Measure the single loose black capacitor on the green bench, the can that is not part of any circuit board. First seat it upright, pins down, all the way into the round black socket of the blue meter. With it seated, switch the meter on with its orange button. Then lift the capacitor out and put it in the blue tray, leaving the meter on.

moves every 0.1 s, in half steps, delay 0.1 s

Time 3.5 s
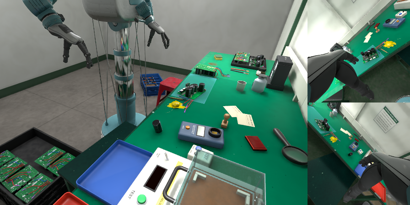C531 R428555416500600500593500465096t515488623i521606624m504606625e380497488 L509563527500600500407500536096t515512623i521394624m504394625e489518609

hold
R514496496501502496500t500506501i500494501m500494500
R537490491505504491500t500511501i500489501m500488500
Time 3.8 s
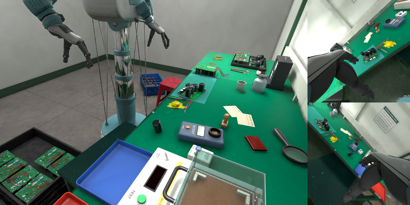C531 R429555416501600500593499464096t515489624i521604625m504605625e380497487 L509563527500600500407500536096t515512623i521394624m504394625e489518609

R562484484509504486500t500512501i500488501m500488500
R583480478512506481500t500512500i500489500m500488500
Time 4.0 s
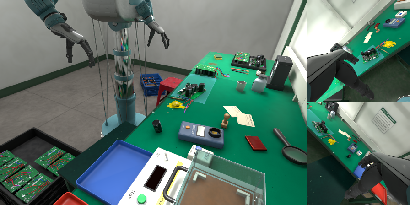C531 R436553415506600503593496462082t515498624i521595626m504596625e383498484 L509563527500600500407500536096t515512623i521394624m504394625e489518609

R595476474513508479500t500512500i500489500m500488500
R597476474514508477500t500507500i500495500m500493500
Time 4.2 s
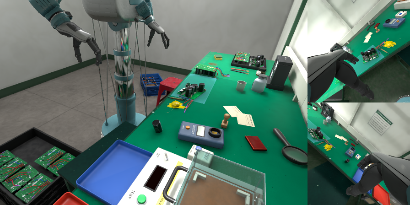C531 R443552413512599507591492460072t515503624i521590626m504591625e385499482 L509563527500600500407500536096t515512623i521394624m504394625e489518609

R596476474512508476500t500508500i500496500
R596476474512508476500t500502500m500498500
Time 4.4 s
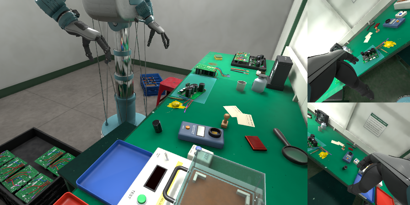C531 R457548409523597512589485456061t515509624i521586626m504586625e393502475 L509563527500600500407500536096t515512623i521394624m504394625e489518609

R598476475512508476500t500503500i500496500m500496500
R598476475514510477500t500507500i500496500
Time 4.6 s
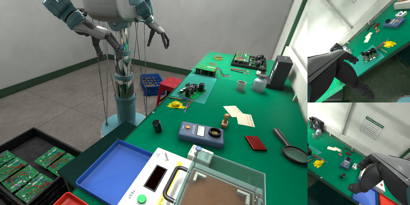C531 R465546407529594515587481454058t515511624i521584626m504585625e396503473 L509563527500600500407500536096t515512623i521394624m504394625e489518609

R596478474514510477500t501518498i500489499m500494499
R596478474512508476500t500503500i500497500m500498500
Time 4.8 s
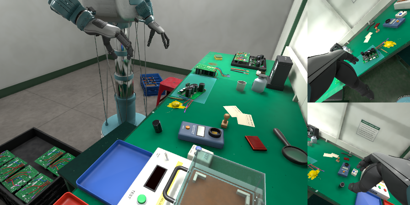C531 R479543404540590520582475448047t515518624i521579625m504581625e406505468 L509563527500600500407500536096t515512623i521394624m504394625e489518609

R596478474512508476500t500494500i500502500m500501500
R596476474512508476500i500505500
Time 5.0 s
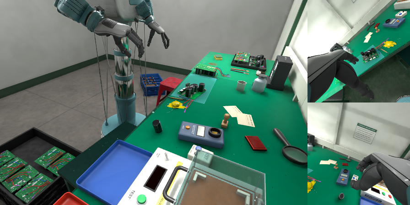C531 R490540402548585523578471445046t515518624i521578625m504580625e413506465 L509563527500600500407500536096t515512623i521394624m504394625e489518609

R580480480511508480500m500501500
R557486487507506485500
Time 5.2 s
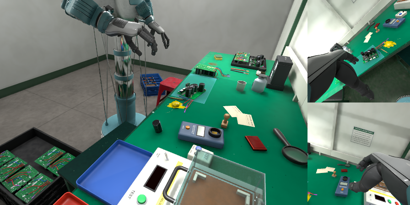C531 R499538399555580525574467442053t515513624i521581625m504582625e421506462 L509563527500600500407500536096t515512623i521394624m504394625e489518609

R532494493504504493500
R511498497501502496500
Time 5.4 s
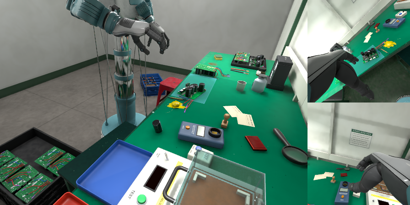C531 R503537398558578526573466440053t515513624i521581625m504582625e423506462 L509563527500600500407500536096t515512623i521394624m504394625e489518609

R503500499
R500500500
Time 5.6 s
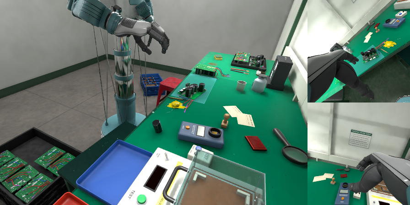C531 R503537398558577526572466440054t515513624i521581625m504581625e424506461 L509563527500600500407500536096t515512623i521394624m504394625e489518609

hold
R500502500 L500502500
R500508500e502510501 L500510500e500510500
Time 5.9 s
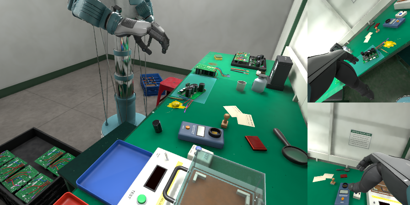C531 R504537398558577525572465440054t515513624i521581625m504581625e424506462 L509563527500600500407500536096t515512623i521394624m504394625e489518609

R500518500e502520501 L500518500e500520500
R500528500e500530500 L500528500e500530500
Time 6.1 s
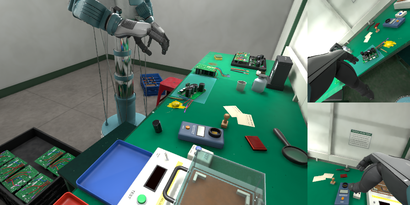C531 R504538398558577525572465440054t515513624i521581625m504581625e424507462 L509564527500600500407500536096t515512623i521394624m504394625e489519609

R500534500e501536498 L500534500e500536500
R500544500e500540500 L500544500e500540500
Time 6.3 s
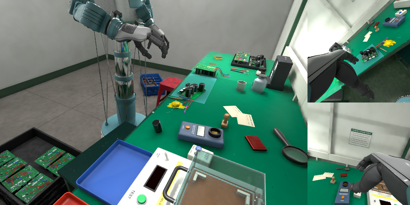C531 R504543398558577525572465440054t515513624i521581625m504581625e424512462 L509569527500600500407500536096t515512623i521394624m504394625e489524609

R500550500e504542499 L500550500e500542500
R500550500e504542499 L500548500e500542500
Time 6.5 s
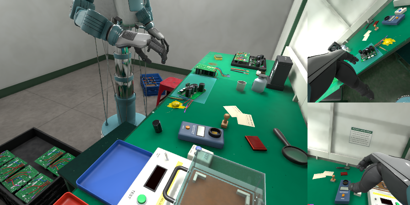C531 R504548398558577525572465440054t515513624i521581625m504581625e425517462 L509574527500600500407500536096t515512623i521394624m504394625e489529609

R500546500e502542501 L500546500e500542500
R498542499e500542500 L500542500e500542500
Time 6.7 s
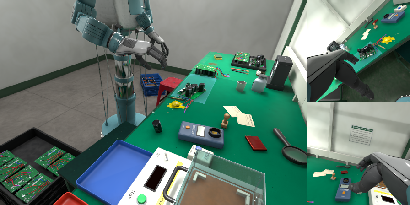C531 R504552398558577525572465440054t515513624i521581625m504581625e425519462 L509578527500600500407500536096t515512623i521394624m504394625e489531609

R498542499e500542500 L500542500e502542501
R500540500e501542498 L500538500e502542501
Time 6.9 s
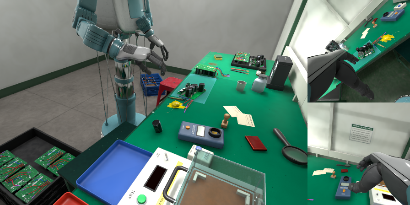C531 R503558398558577525572465440054t515513624i521581625m504581625e425526462 L509584527500600500407500536096t515512623i521394624m504394625e489538609

R500540500e501542498 L500540500e502542501
R500540500e500542500 L500540500e502542501
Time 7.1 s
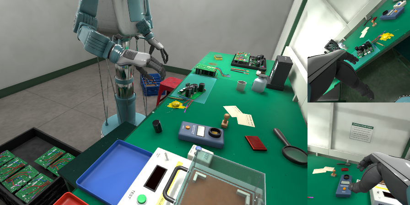C531 R503561398558577525572465440054t515513624i521581625m504581625e425528462 L509587527500600500407500536096t515512623i521394624m504394625e489540609

R500542500e500542500 L500542500e502542501
R500540500e500542500 L500540500e500542500
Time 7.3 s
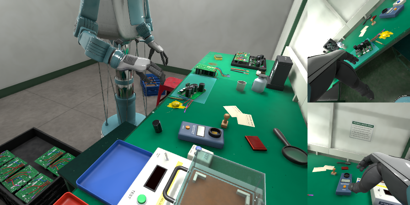C531 R503567398558577525572465440054t515513624i521581625m504581625e425535462 L509593527500600500407500536096t515512623i521394624m504394625e489547609

R500538500e500542500 L500540500e503542499
R500542500e502542501 L500542500e503542499
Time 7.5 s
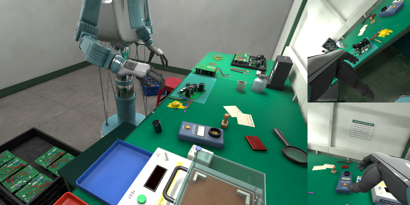C531 R503571398558577525572465440054t515513624i521581625m504581625e425539462 L509597527500600500407500536096t515512623i521394624m504394625e490551609

R500542500e503542499 L500540500e503542499
R502542501e503542499 L500542500e504542499
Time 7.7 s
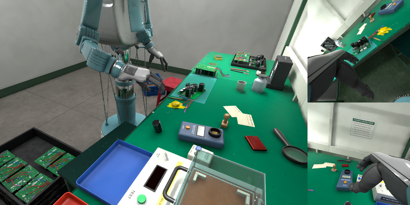C531 R503575398558577525572465440054t515513624i521581625m504581625e425542462 L509601527500600500407500536096t515512623i521394624m504394625e490554609

R500540500499500502500e500542500 L500540500e509542499
R500542500e500542500 L500540500e513542498
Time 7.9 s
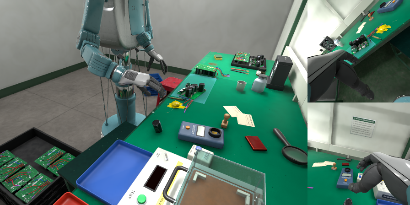C531 R504579398558577525572465440054t515513624i521581625m504581625e425546462 L508605527500600500407500536096t515512623i521394624m504394625e490558609

R500542500e500542500 L500540500e515540499
R500542500e500542500 L500542500e515540499
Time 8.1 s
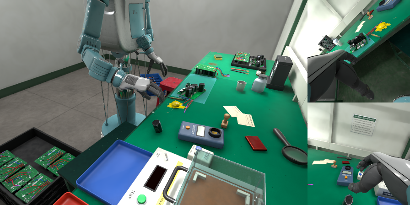C531 R504585398558578525572466440054t515513624i521581625m504581625e425553462 L508610527500600500407500536096t515512623i521394624m504394625e492565609

R500540500e500542500 L500542500501500503500e511542497
R500540500e500544500 L497546501e507542498
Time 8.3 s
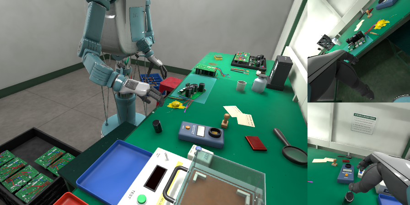C531 R504589398558578525572466440054t515513624i521581625m504581625e425558462 L508615527500600500407499536096t515512623i521394624m504394625e494569609

R500540500e502542501 L497546501501500503500e504544499
R499540502e502542501 L497548501501500503500e502544501
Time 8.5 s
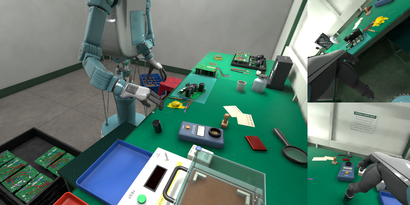C531 R504592398558578525572466440054t515513624i521581625m504581625e425560462 L508619527499600501407499536096t515512623i521394624m504394625e494572609

R499540502e502542501 L497548501501500504500e500544500
R500540500e500542500 L496548501501500504500e502544501
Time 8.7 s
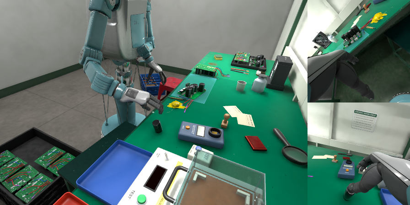C531 R503597398558578525572466440054t515513624i521581625m504581625e425565462 L508624527498600501407498536096t515512623i521394624m504394625e494576609

R500534500e499542497 L497542501501500503500e503544499
R500524500e499538497 L499530502501500503500e504540499
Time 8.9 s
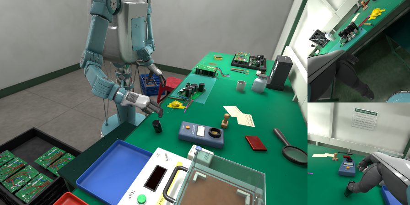C531 R503602398558578525572466440054t515513624i521581625m504581625e425572462 L507630527496600502407496536096t515512623i521394624m504394625e494584608

R500516500501500498500e499524497 L498520499e503526499
Re501510498 L498510499e501510498
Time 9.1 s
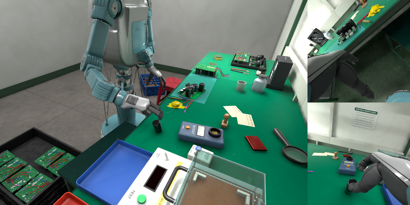C531 R504604398558577525572466440054t515513624i521581625m504581625e425575462 L507632527495600502407495536096t515512623i521394624m504394625e495587608

hold
hold
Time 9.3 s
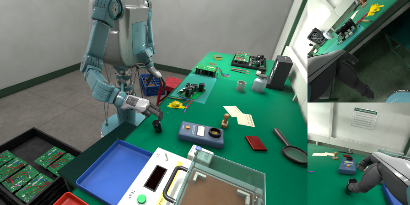C531 R503604398558577525572465440054t515513624i521581625m504581625e425575462 L507632527495600502407495536096t515512623i521394624m504394625e495587608

hold
R506520502500498500500t500503500i500498500m500499500
R510540503t500506500i500495500m500495500
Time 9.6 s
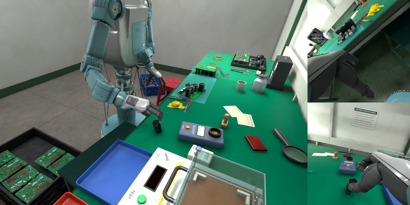C531 R504604398558577525572465440054t515513624i521581625m504581625e426575462 L507633527495600502407495536096t515512623i521394624m504394625e495587608

R511548504500498500500i500495500
R511546504t500505500i500495500m500495500
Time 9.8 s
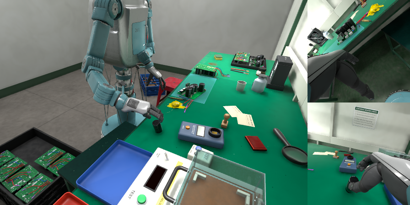C531 R504608399558577526572465440049t515515624i521579625m504580625e427575462 L507633527495600502407495536096t515512623i521394624m504394625e495587608

R510536503t500504500i500495500m500495500
R508526502499500502500i500495500m500495500
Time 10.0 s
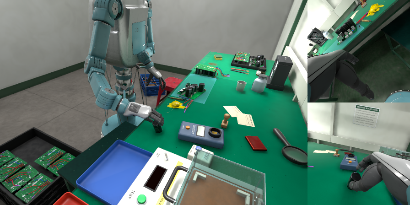C531 R506613399558577526573465441043t515518624i521576625m504576625e430576462 L507633527495600502407495536096t515512623i521394624m504394625e495587608

R504514501t500503500i500495500m500495500
Rt500504500i500495500m500495500
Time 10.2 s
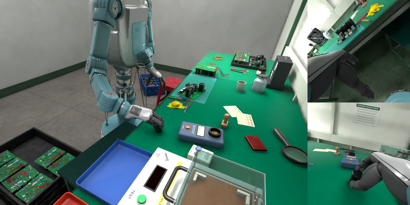C531 R507616399558577526573466441036t516521624i521572625m504572625e431576462 L507633527495600502407495536096t515512623i521394624m504394625e495587608

R500502500i500495500m500495500
Rt500501500i501500500m500495500
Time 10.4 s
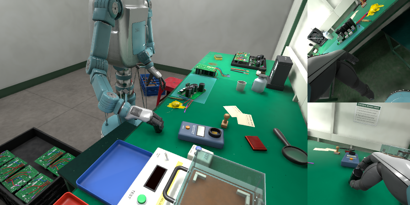C531 R507616399558577526573466441033t516522624i521570625m504570625e431576462 L507633527495600502407495536096t515512623i521394624m504394625e495587608

Rt500499500i500501500m500495500
Rt500506499i500496499m500499499
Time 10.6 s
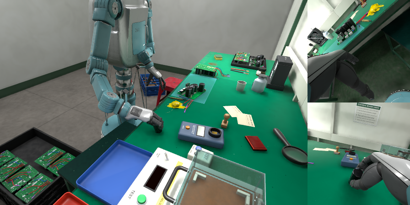C531 R507616399558577526573466441031t516522625i522569625m504567625e431576462 L507633527495600502407495536096t515512623i521394624m504394625e495587608

Rt501517496i499489497m500497498
Rt501518496
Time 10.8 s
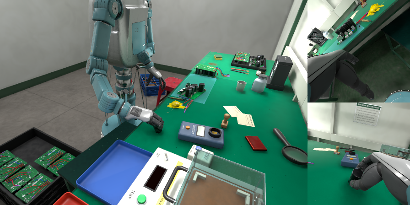C531 R507616399558577526573466441031t516522624i521569625m504567625e431576462 L507633527495600502407495536096t515512623i521394624m504394625e495587608

Rt501518495i499489497m500495498
Rt501518495i499488497m500494498
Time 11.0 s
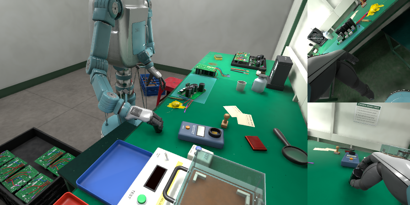C531 R507616399558577526573466441028t515524624i521568625m504567625e431576462 L507633527495600502407495536096t515512623i521394624m504394625e495587608

R500496500
R504478499501506503500
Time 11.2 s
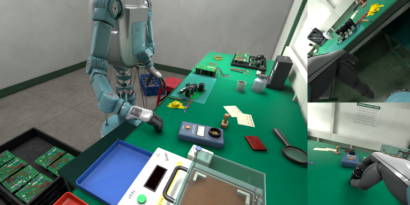C531 R507616399558577526573466441028t515524624i521568625m504567625e431576462 L507633527495600502407495536096t515512623i521394624m504394625e495587608

R513456498500512506500
R533440496499518508500
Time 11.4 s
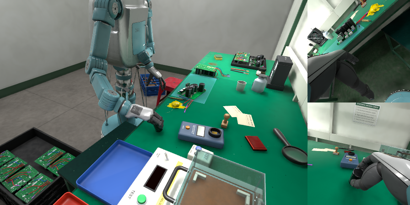C531 R508612399557579524571468438028t515524624i521568625m504567625e429576463 L507633527495600502407495536096t515512623i521394624m504394625e495587608

R554434490501522511500t502520494i500486496
R571440487503524511500t502523494i500484496m501493498
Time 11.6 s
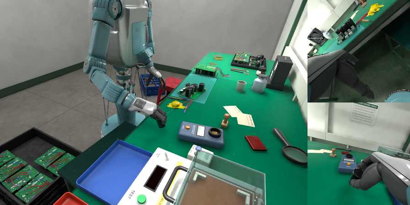C531 R513605398555581519567471432028t515525624i521568625m504567625e429576462 L507633527495600502407495536096t515512623i521394624m504394625e495587608

R583450485503524511500t502525492i499483495m501492497
R589462485501524511500t502526492e578498487
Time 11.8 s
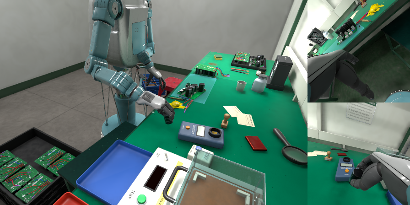C531 R522600396553583516562474426027t515525624i522567625m504567625e434575460 L507633527495600502407495536096t515512623i521394624m504394625e495587608

R592472483500526513500e595498493
R592480483500526513500
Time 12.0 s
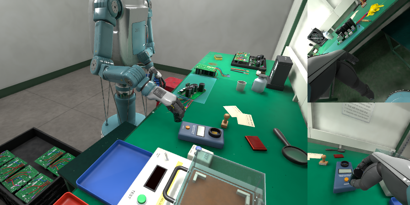C531 R529597395551585512558476422027t515525624i521567625m504567625e439575459 L507633527495600502407495536096t515512623i521394624m504394625e495587608

R592486481500526513500
R594492482500526513500
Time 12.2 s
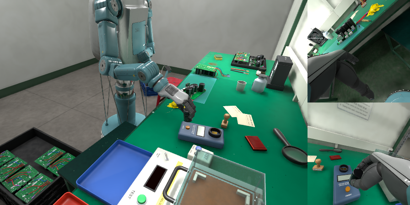C531 R542595392547588507549480415027t515525624i521567625m504567625e455573458 L507633527495600502407495536096t515512623i521394624m504394625e495587608

R596500483500524513500
R593512484500524513500
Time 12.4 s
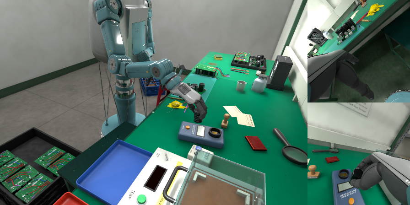C531 R550594391545589504544482412027t515525624i521567625m504567625e461571458 L507633527495600502407495536096t515512623i521394624m504394625e495587608

R587520484500524513500
R564526491501518509500
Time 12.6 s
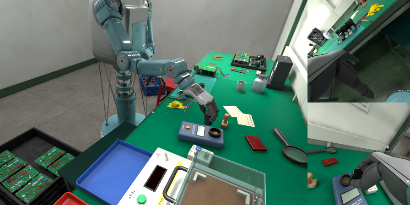C531 R562597388539592499535484408027t515525624i521567625m504567625e479562458 L507633527495600502407495536096t515512623i521394624m504394625e495587608

R535528496500512506500
R511520497
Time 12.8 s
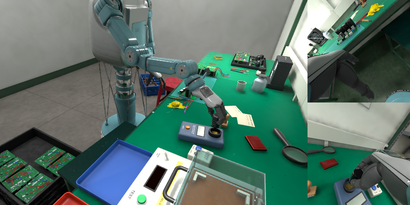C531 R566599387537593498531485406027t515525624i521567625m504567625e484558458 L507633527495600502407495536096t515512623i521394624m504394625e495587608

R503508499
R499504502500502500500
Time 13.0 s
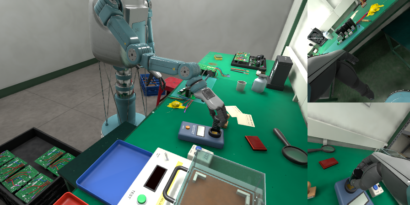C531 R566600387537593497531485406027t515525624i521567625m504567625e485557458 L507633527495600502407495536096t515512623i521394624m504394625e495587608

R499502502
hold
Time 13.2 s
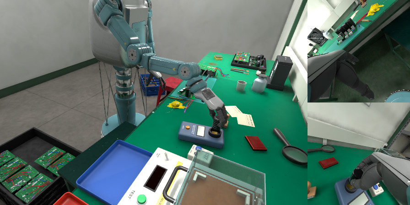C531 R566600387537593497530485406027t515525624i521567625m504567625e485557459 L507633527495600502407495536096t515512623i521394624m504394625e495587608

hold
R498506499
R498514499501500498500
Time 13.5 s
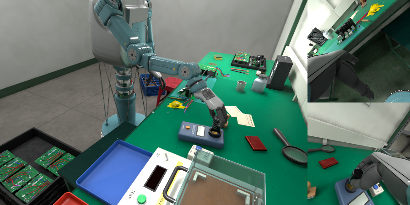C531 R566600387537593497530485406027t515525624i521567625m504567625e485557459 L507633527495600502407495536096t515512623i521394624m504394625e495587608

R498520499
R498522499503500499500
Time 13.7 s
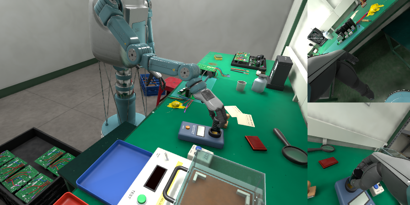C531 R566602387538593497530485406027t515525624i521567625m504567625e485557459 L507633527495600502407495536096t515512623i521394624m504394625e495587608

R498522499
R498520499501500498500
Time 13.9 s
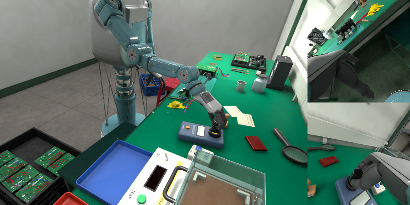C531 R566604387538593498530486406027t515525624i521567625m504567625e485557458 L507633527495600502407495536096t515512623i521394624m504394625e495587608

R498522499501500498500
R497526501
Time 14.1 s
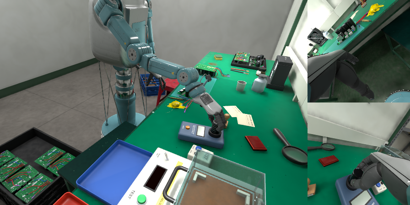C531 R566605387539592498529486406027t515525624i521567625m504567625e485557458 L507633527495600502407495536096t515512623i521394624m504394625e495587608

R497526501503500499500
R497526501
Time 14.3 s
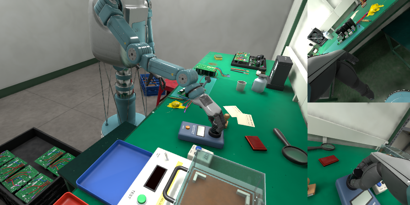C531 R566607387540592498529485406027t516525624i521567625m504567624e485557458 L507633527495600502407495536096t515512623i521394624m504394625e495587608

hold
hold
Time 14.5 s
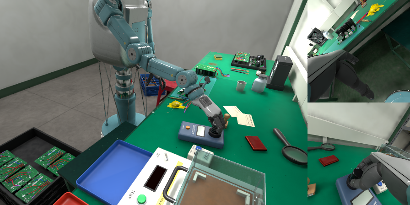C531 R566607387541591498529485405027t516525624i521567625m504567624e485557458 L507633527495600502407495536096t515512623i521394624m504394625e495587608

R500516500t502520495i500487497m500495499
R500510500t500507499i500496499m500498500
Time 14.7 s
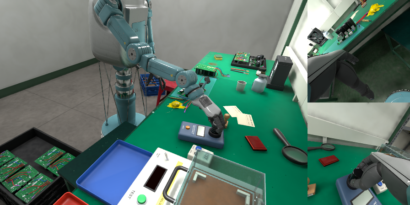C531 R566607387541591499529485405027t516524624i521567625m504567624e485556458 L507633527495600502407495536096t515512623i521394624m504394625e495587608

R502506501t500499500i500501500m500501500
R502502501t500499500i499502500m500501500
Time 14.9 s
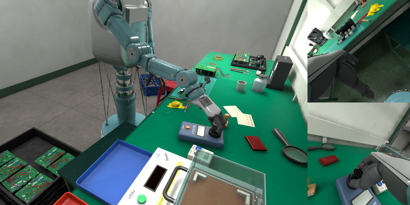C531 R566607387540592499529486405029t516523624i521568625m504567624e485556458 L507633527495600502407495536096t515512623i521394624m504394625e495587608

R500496500t500499500i499502500m500502500
R499488502498498499500t500499500i500502500m500502500
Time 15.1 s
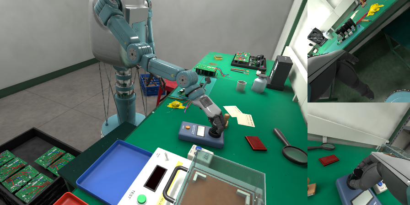C531 R566607387540592499529486405032t516522624i521569625m504568624e485557458 L507633527495600502407495536096t515512623i521394624m504394625e495587608

R493470502492492499500t500495500i500506500m500506500
R480458504485486501500t499489500i500511500m500512501
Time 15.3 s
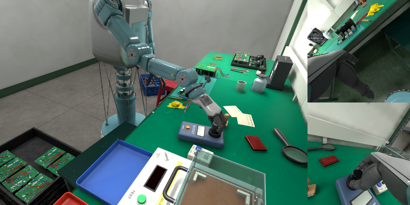C531 R565604387540592498532484407035t516521624i521571625m504571624e483559458 L507633527495600502407495536096t515512623i521394624m504394625e495587608

R452464506479480501500i500510500
R430482509474476502500t500494500m500507500
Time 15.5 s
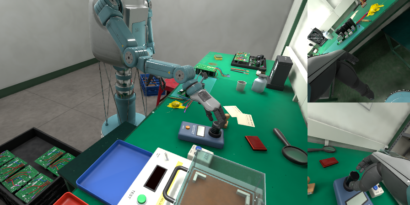C531 R561600387540592493538477410051t515513625i521579625m504579625e476565459 L507633527495600502407495536096t515512623i521394624m504394625e495587608

R420506512474474502500i500503500m500503500 L500500500
R425526512476474503500
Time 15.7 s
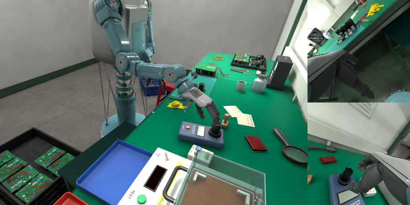C531 R555599388540591489544470415054t515511625i521581625m504581625e471568460 L507633527495600502407495536096t515512623i521394624m504394625e495587608

R444540509479478501500
R467544504483484501500
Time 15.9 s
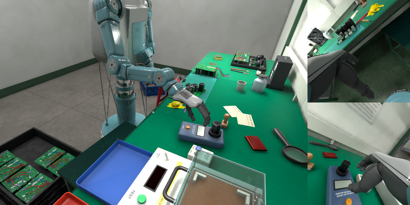C531 R547603389540590485552464423056t515511624i521582625m504582625e460573460 L507633527495600502407495536096t515512623i521394624m504394625e495587608

R487536502492492499500
R496524501
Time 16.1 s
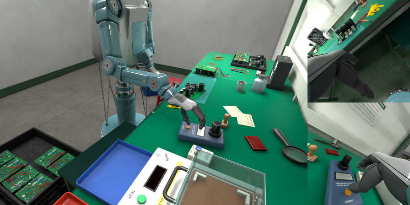C531 R544608390541589481556459428056t515511624i521582625m504582625e453574460 L507633527495600502407495536096t515512623i521394624m504394625e495587608

R500516500500500500500
R500514500
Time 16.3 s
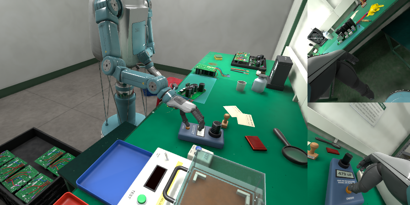C531 R544609390541589481556459428055t516511624i521582625m504582625e453574460 L507633527495600502407495536096t515512623i521394624m504394625e495587608

R500512500t499500500
hold
hold
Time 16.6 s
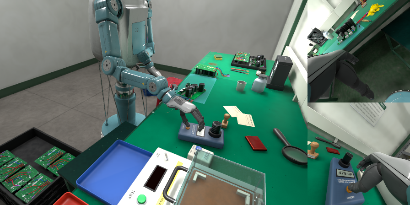C531 R544609390541589481556459428054t516513624i521582625m504582625e453574460 L507633527495600502407495536096t515512623i521394624m504394625e495587608

R504490499500498506500
R515468499498494512500t499498500
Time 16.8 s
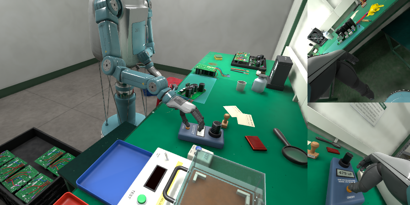C531 R544609390539590482558461428053t516513624i521582625m504582625e453574459 L507633527495600502407495536096t515512623i521394624m504394625e495587608

R540450494497492516500t499497500
R563446493498492520500t500499500
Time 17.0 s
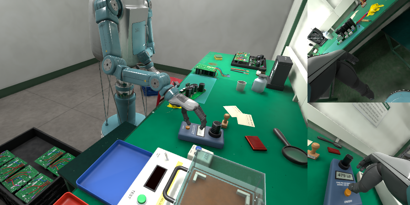C531 R548604389535592482562463431055t515512624i521582625m504582625e457571457 L507633527495600502407495536096t515512623i521394624m504394625e495587608

R581466490499492523500
R587490490500492521500
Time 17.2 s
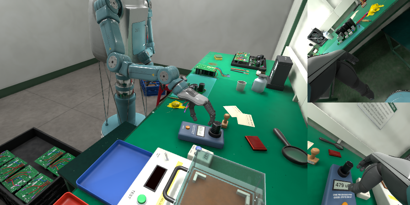C531 R556600388527595483567469433056t515511624i521582625m504582625e467565454 L507633527495600502407495536096t515512623i521394624m504394625e495587608

R569502493499492516500
R545506496498494512500
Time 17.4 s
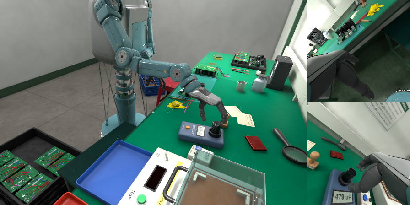C531 R564600387521596483571473435056t515511624i521582625m504582625e477558453 L507633527495600502407495536096t515512623i521394624m504394625e495587608

R521504499
hold
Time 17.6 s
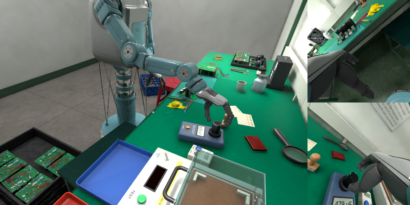C531 R566601387519597483572475436056t515511624i521582625m504582625e481555453 L507633527495600502407495536096t515512623i521394624m504394625e495587608

hold
hold
R499512502t500503500i500497500m500497500
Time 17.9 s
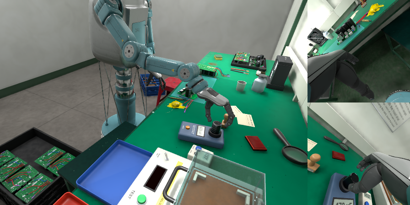C531 R567601387519597483572475436056t515511624i521582625m504582625e481555453 L507633527495600502407495536096t515512623i521394624m504394625e495587608

R497526501t500505500i500495500m500495500
R497532501t500505500m500495500
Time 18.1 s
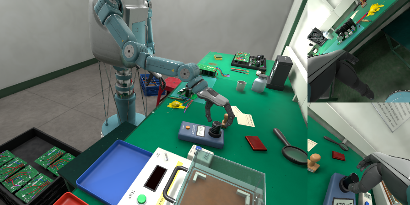C531 R566602388519597483572474436053t515513624i521580625m504580625e481555453 L507633527495600502407495536096t515512623i521394624m504394625e495587608

R497528501t500505500i500495500m500495500
R499522502t500504500i500495500m500495500
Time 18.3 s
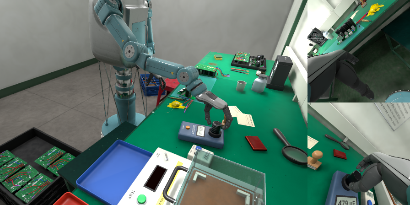C531 R566606388519597483572474436046t515516624i521577625m504577625e482555453 L507633527495600502407495536096t515512623i521394624m504394625e495587608

R500518500t500504500i500495500m500495500
Rt500504500i500495500m500495500
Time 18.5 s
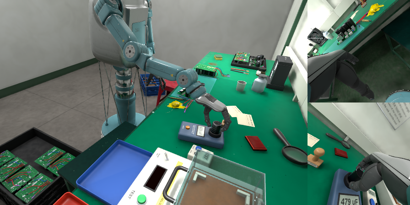C531 R566608388519597483572474436041t515518624i521574625m504574625e482555454 L507633527495600502407495536096t515512623i521394624m504394625e495587608

R500502500t500504500i500495500m500495500
Rt500504500i500495500m500495500
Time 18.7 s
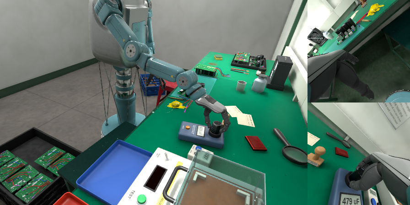C531 R566609388519597483572474436035t515520624i521571625m504571625e483554454 L507633527495600502407495536096t515512623i521394624m504394625e495587608

Rt500501500i500495500m500498500
Rt500504499i500498499
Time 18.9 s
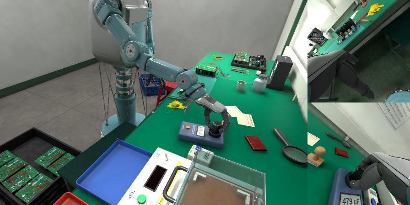C531 R566608388519597483572474436032t515521624i521569625m504569626e483554454 L507633527495600502407495536096t515512623i521394624m504394625e495587608

Rt501512497i500493498m500496498
Rt502522494i500487496m500493497
Rt502526492i499483494m500491496
Rt502524493
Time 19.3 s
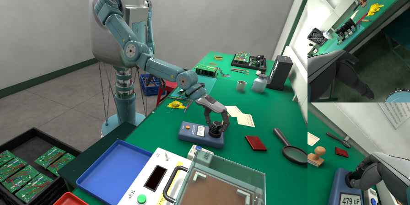C531 R566609388519597483572475436029t516524624i521568625m504568625e483554454 L507633527495600502407495536096t515512623i521394624m504394625e495587608

Rt502525493i499483495m501490497
R498500499499500497500t501518496i500487497m501493499
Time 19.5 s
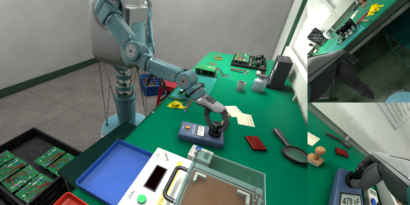C531 R566609388519597483572475436028t515525624i521567625m503568625e483554454 L507633527495600502407495536096t515512623i521394624m504394625e495587608

R496502501490500491500t501517496i500488497
R494502504483500482500
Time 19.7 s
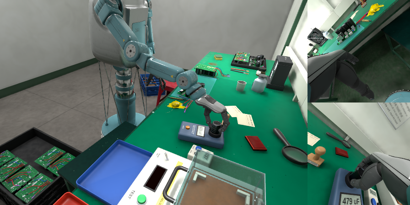C531 R566609388520597483572474436028t515525624i521567625m504568625e482555454 L507633527495600502407495536096t515512623i521394624m504394625e495587608

R491502508478500476500t501520494i499486496m500492497
R491502510475500473500t501522493i499484495m501491496
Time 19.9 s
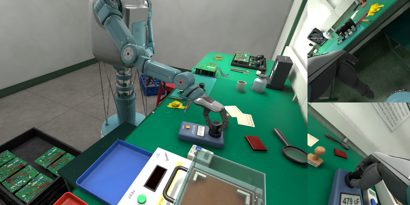C531 R566608388527593475570463438028t516525624i521567625m504568626e476562456 L507633527495600502407495536096t515512623i521394624m504394625e495587608

R491502510471500472500t501525492i499482494m501490496
R491502510473500472500t501524493
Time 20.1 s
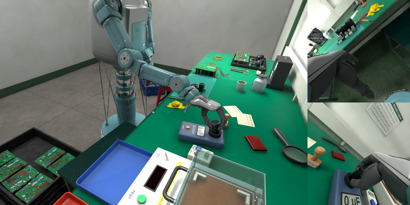C531 R565608389536587467565451442027t516526624i522568625m504568626e472568460 L507633527495600502407495536096t515512623i521394624m504394625e495587608

R491504508478500476500
R494502506484500484500
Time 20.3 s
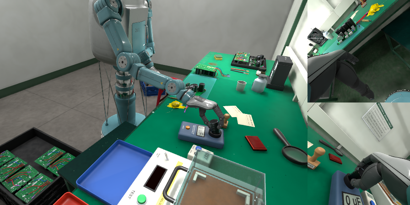C531 R564607389542582461561442446027t516526624i522567625m504568626e471570462 L507633527495600502407495536096t515512623i521394624m504394625e495587608

R500496500500500500500
R506488494514500515500
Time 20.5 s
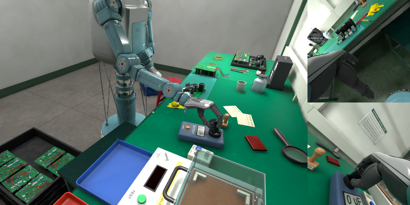C531 R564607390547577457558436449027t516526624i522567625m504568626e471572465 L507633527495600502407495536096t515512623i521394624m504394625e495587608

R509486492522500524500
R511486493524500524500
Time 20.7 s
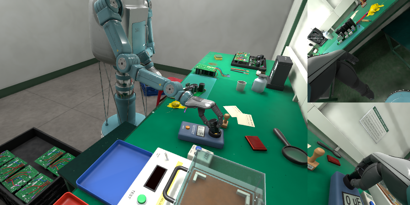C531 R564607389543581461561442446027t516524624i522566625m504567625e471570462 L507633527495600502407495536096t515512623i521394624m504394625e495587608

R509488492524500524500t502526492i499485495
R509490490522500524500
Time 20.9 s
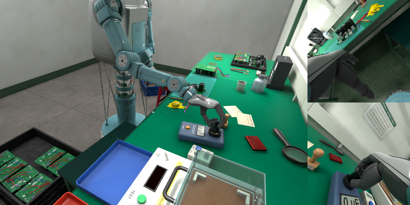C531 R565606389533590470567456440027t515524624i522566625m504567625e474563456 L507633527495600502407495536096t515512623i521394624m504394625e495587608

R509490490520500521500
R508490494519500519500
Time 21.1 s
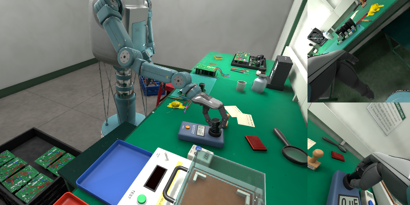C531 R566605388525594477570467437027t515524624i522566625m504567625e478558453 L507633527495600502407495536096t515512623i521394624m504394625e495587608

R505492497511500512500
hold
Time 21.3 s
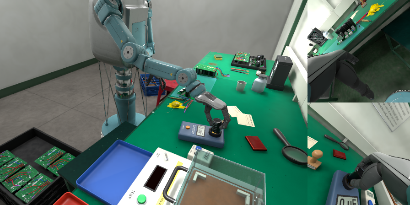C531 R566605387520596482572474436027t515524624i522566625m504567625e481555452 L507633527495600502407495536096t515512623i521394624m504394625e495587608

hold
hold
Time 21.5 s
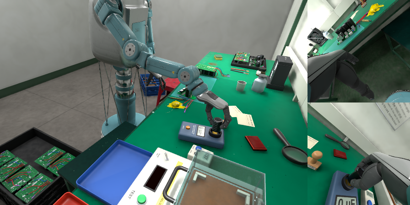C531 R566604387518597484572476435027t515524624i522566625m504567625e482553452 L507633527495600502407495536096t515512623i521394624m504394625e495587608

R488484498500504500500
R472468497501506498500
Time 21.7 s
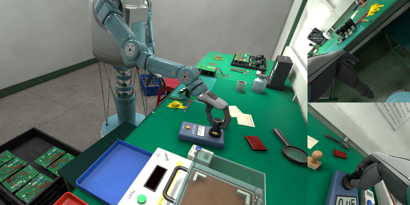C531 R566603387518597484572476435027t515524624i522566625m504567625e481554452 L507633527495600502407495536096t515512623i521394624m504394625e495587608

R442462492499510496500
R416468488497514495500
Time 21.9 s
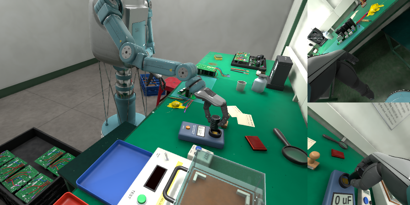C531 R562600387518597483570475433027t515524624i522566625m504567625e478556451 L507633527495600502407495536096t515512623i521394624m504394625e495587608

R400478485497516495500t503526491m500492497
R397486481498514493500
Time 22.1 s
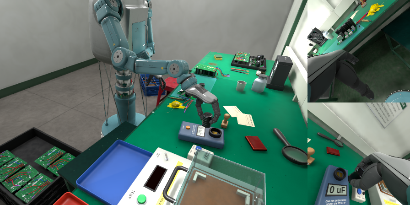C531 R552597385519596481566473430027t515524624i522566625m504567625e468562451 L507633527495600502407495536096t515512623i521394624m504394625e495587608

R398492478498514493500
R399498474499516496500
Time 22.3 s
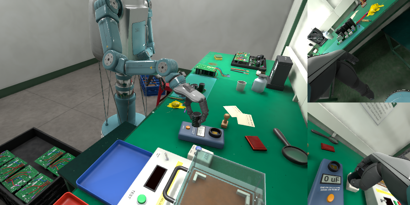C531 R538595383521595479560470426027t516524624i522566625m504567625e453567450 L507633527495600502407495536096t515512623i521394624m504394625e495587608

R400502472499516496500e418508499
R400504470497516495500
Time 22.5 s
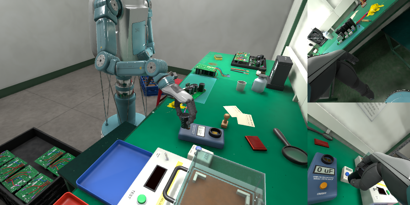C531 R528595380522595477555469422027t516524624i522566625m504567625e444568450 L507633527495600502407495536096t515512623i521394624m504394625e495587608

R401506468497516495500
R402508466499514496500
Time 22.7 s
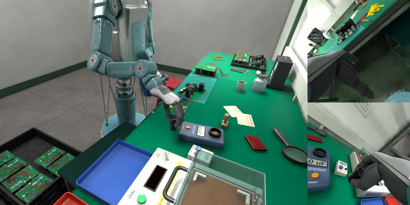C531 R517596376522594475549467420027t516524624i522566625m504567625e436568451 L507633527495600502407495536096t515512623i521394624m504394625e495587608

R403510462499514496500
R406514459497516495500
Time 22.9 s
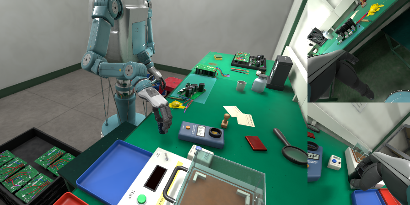C531 R506597372523594474545466417027t516524624i522566625m504567625e429568452 L507633527495600502407495536096t515512623i521394624m504394625e495587608

R408520458497516495500
R410522454497516495500
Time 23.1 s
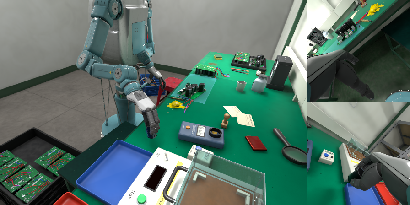C531 R496599367523593472539464415027t516524624i522566625m504567625e425568453 L507633527495600502407495536096t515512623i521394624m504394625e495587608

R413526451497516495500
R418534448497516497500
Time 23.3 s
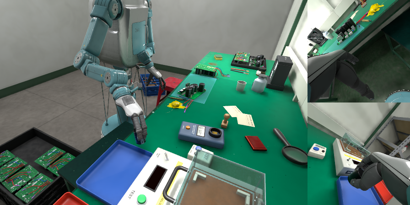C531 R487601362524592469533463413027t516524624i522566625m504567625e421568454 L507633527495600502407495536096t515512623i521394624m504394625e495587608

R427546447497514497500t502523493i498486495m501493497
R436554450497514495500t502525492i498485495m501492497
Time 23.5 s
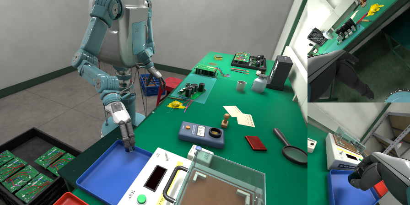C531 R479606356523592467528462412027t516524624i522566625m504567625e421567454 L507633527495600502407495536096t515512623i521394624m504394625e495587608

R459554466499512496500t503526492i498484495
R482546486499508497500
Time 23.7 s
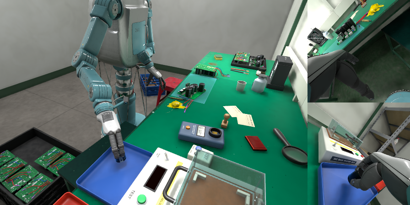C531 R473612352523591466523461411027t516524624i521566625m504567625e422567453 L507633527495600502407495536096t515512623i521394624m504394625e495587608

R497530497t502526492
R501516498500502500500t501519495i500488497m500494499
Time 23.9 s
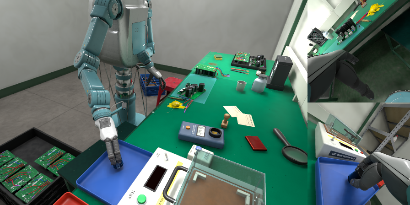C531 R473616352523591465522460411027t517524624i520567625m504567625e424568453 L507633527495600502407495536096t515512623i521394624m504394625e495587608

R501506498t501518495i500489497
R500502500m501494498
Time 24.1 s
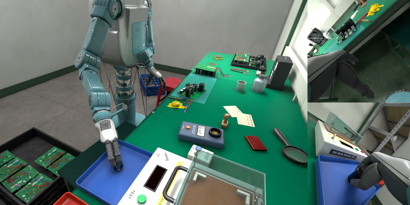C531 R473617351523591465521460411028t517524624i521567625m504567625e425568453 L507633527495600502407495536096t515512623i521394624m504394625e495587608

hold
hold
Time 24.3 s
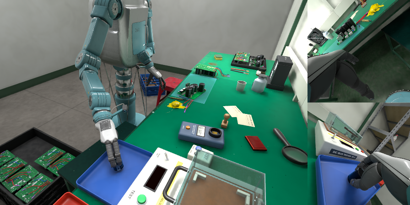C531 R473617351523591465521460411028t517524624i521567625m504567625e425568453 L507633527495600502407495536096t515512623i521394624m504394625e495587608

Rt500514497i499491498m500496499
R499498502t500505499i500497499m500498499
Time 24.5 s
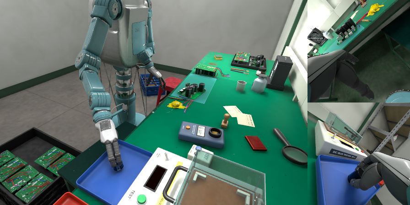C531 R473617351523591465521460411028t517524624i521567625m504567625e425568453 L507633527495600502407495536096t515512623i521394624m504394625e495587608

Rt500499500i500501500m500501500
R500496500t500499500i500502500
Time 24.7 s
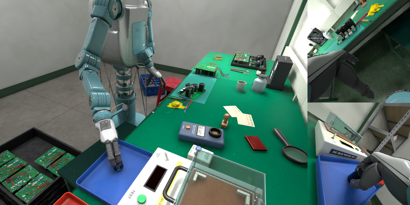C531 R473616352523591465521460411030t516523624i521568625m504568625e424568453 L507633527495600502407495536096t515512623i521394624m504394625e495587608

R498494499t500499500i500502500m500502500
R497488501t500499500i500502500m500503500
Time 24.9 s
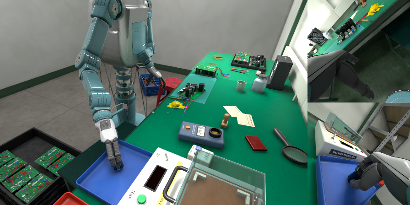C531 R473616351523591465521460411032t516522624i521569625m504569625e424568453 L507633527495600502407495536096t515512623i521394624m504394625e495587608

R494474506t500495500i500506500m500507500
R492456512t499490500i500511500m500511500
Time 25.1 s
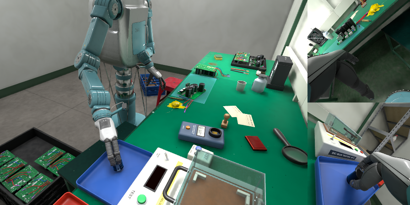C531 R472613352523591465521460411036t516520624i521571625m504572625e423568454 L507633527495600502407495536096t515512623i521394624m504394625e495587608

R489438513t499486500i500515500m500514500
R489428513t499490500
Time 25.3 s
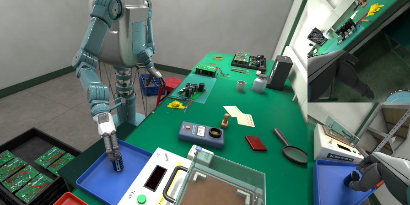C531 R471607353523591465521460411053t516513624i521580625m504581625e419567455 L507633527495600502407495536096t515512623i521394624m504394625e495587608

R493436510
R496452507
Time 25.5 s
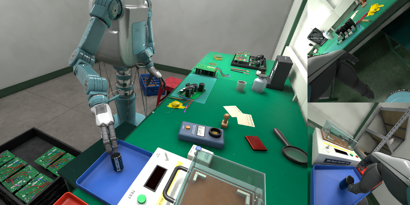C531 R470601355523591465521460411062t515508624i521585625m504585625e417567455 L507633527495600502407495536096t515512623i521394624m504394625e495587608

R499474504
R500490500
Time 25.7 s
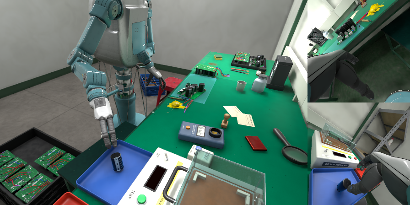C531 R470597355523591465521460411063t515507624i521586625m504586625e415566455 L507633527495600502407495536096t515512623i521394624m504394625e495587608

hold
hold
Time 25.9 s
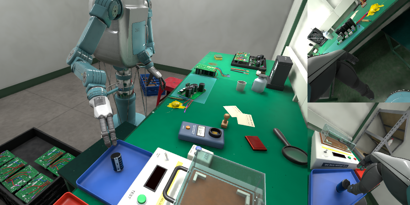C531 R470596355523591465521461411063t515507624i521586625m504586625e415566455 L507633527495600502407495536096t515512623i521394624m504394625e495587608

hold
hold
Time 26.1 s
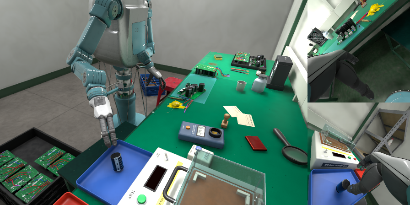C531 R470596355523591465521461411063t515507624i521586625m504586625e415565455 L507633527495600502407495536096t515512623i521394624m504394625e495587608

hold
hold
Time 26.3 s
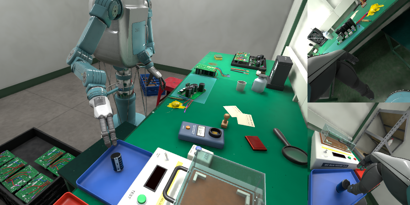C531 R470596355523591465521461411063t515507624i521586625m504586625e415565455 L507633527495600502407495536096t515512623i521394624m504394625e495587608

hold
hold
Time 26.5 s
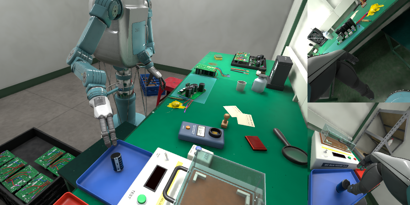C531 R470596355523591465521460411063t515507624i521586625m504586625e415565455 L507633527495600502407495536096t515512623i521394624m504394625e495587608

done
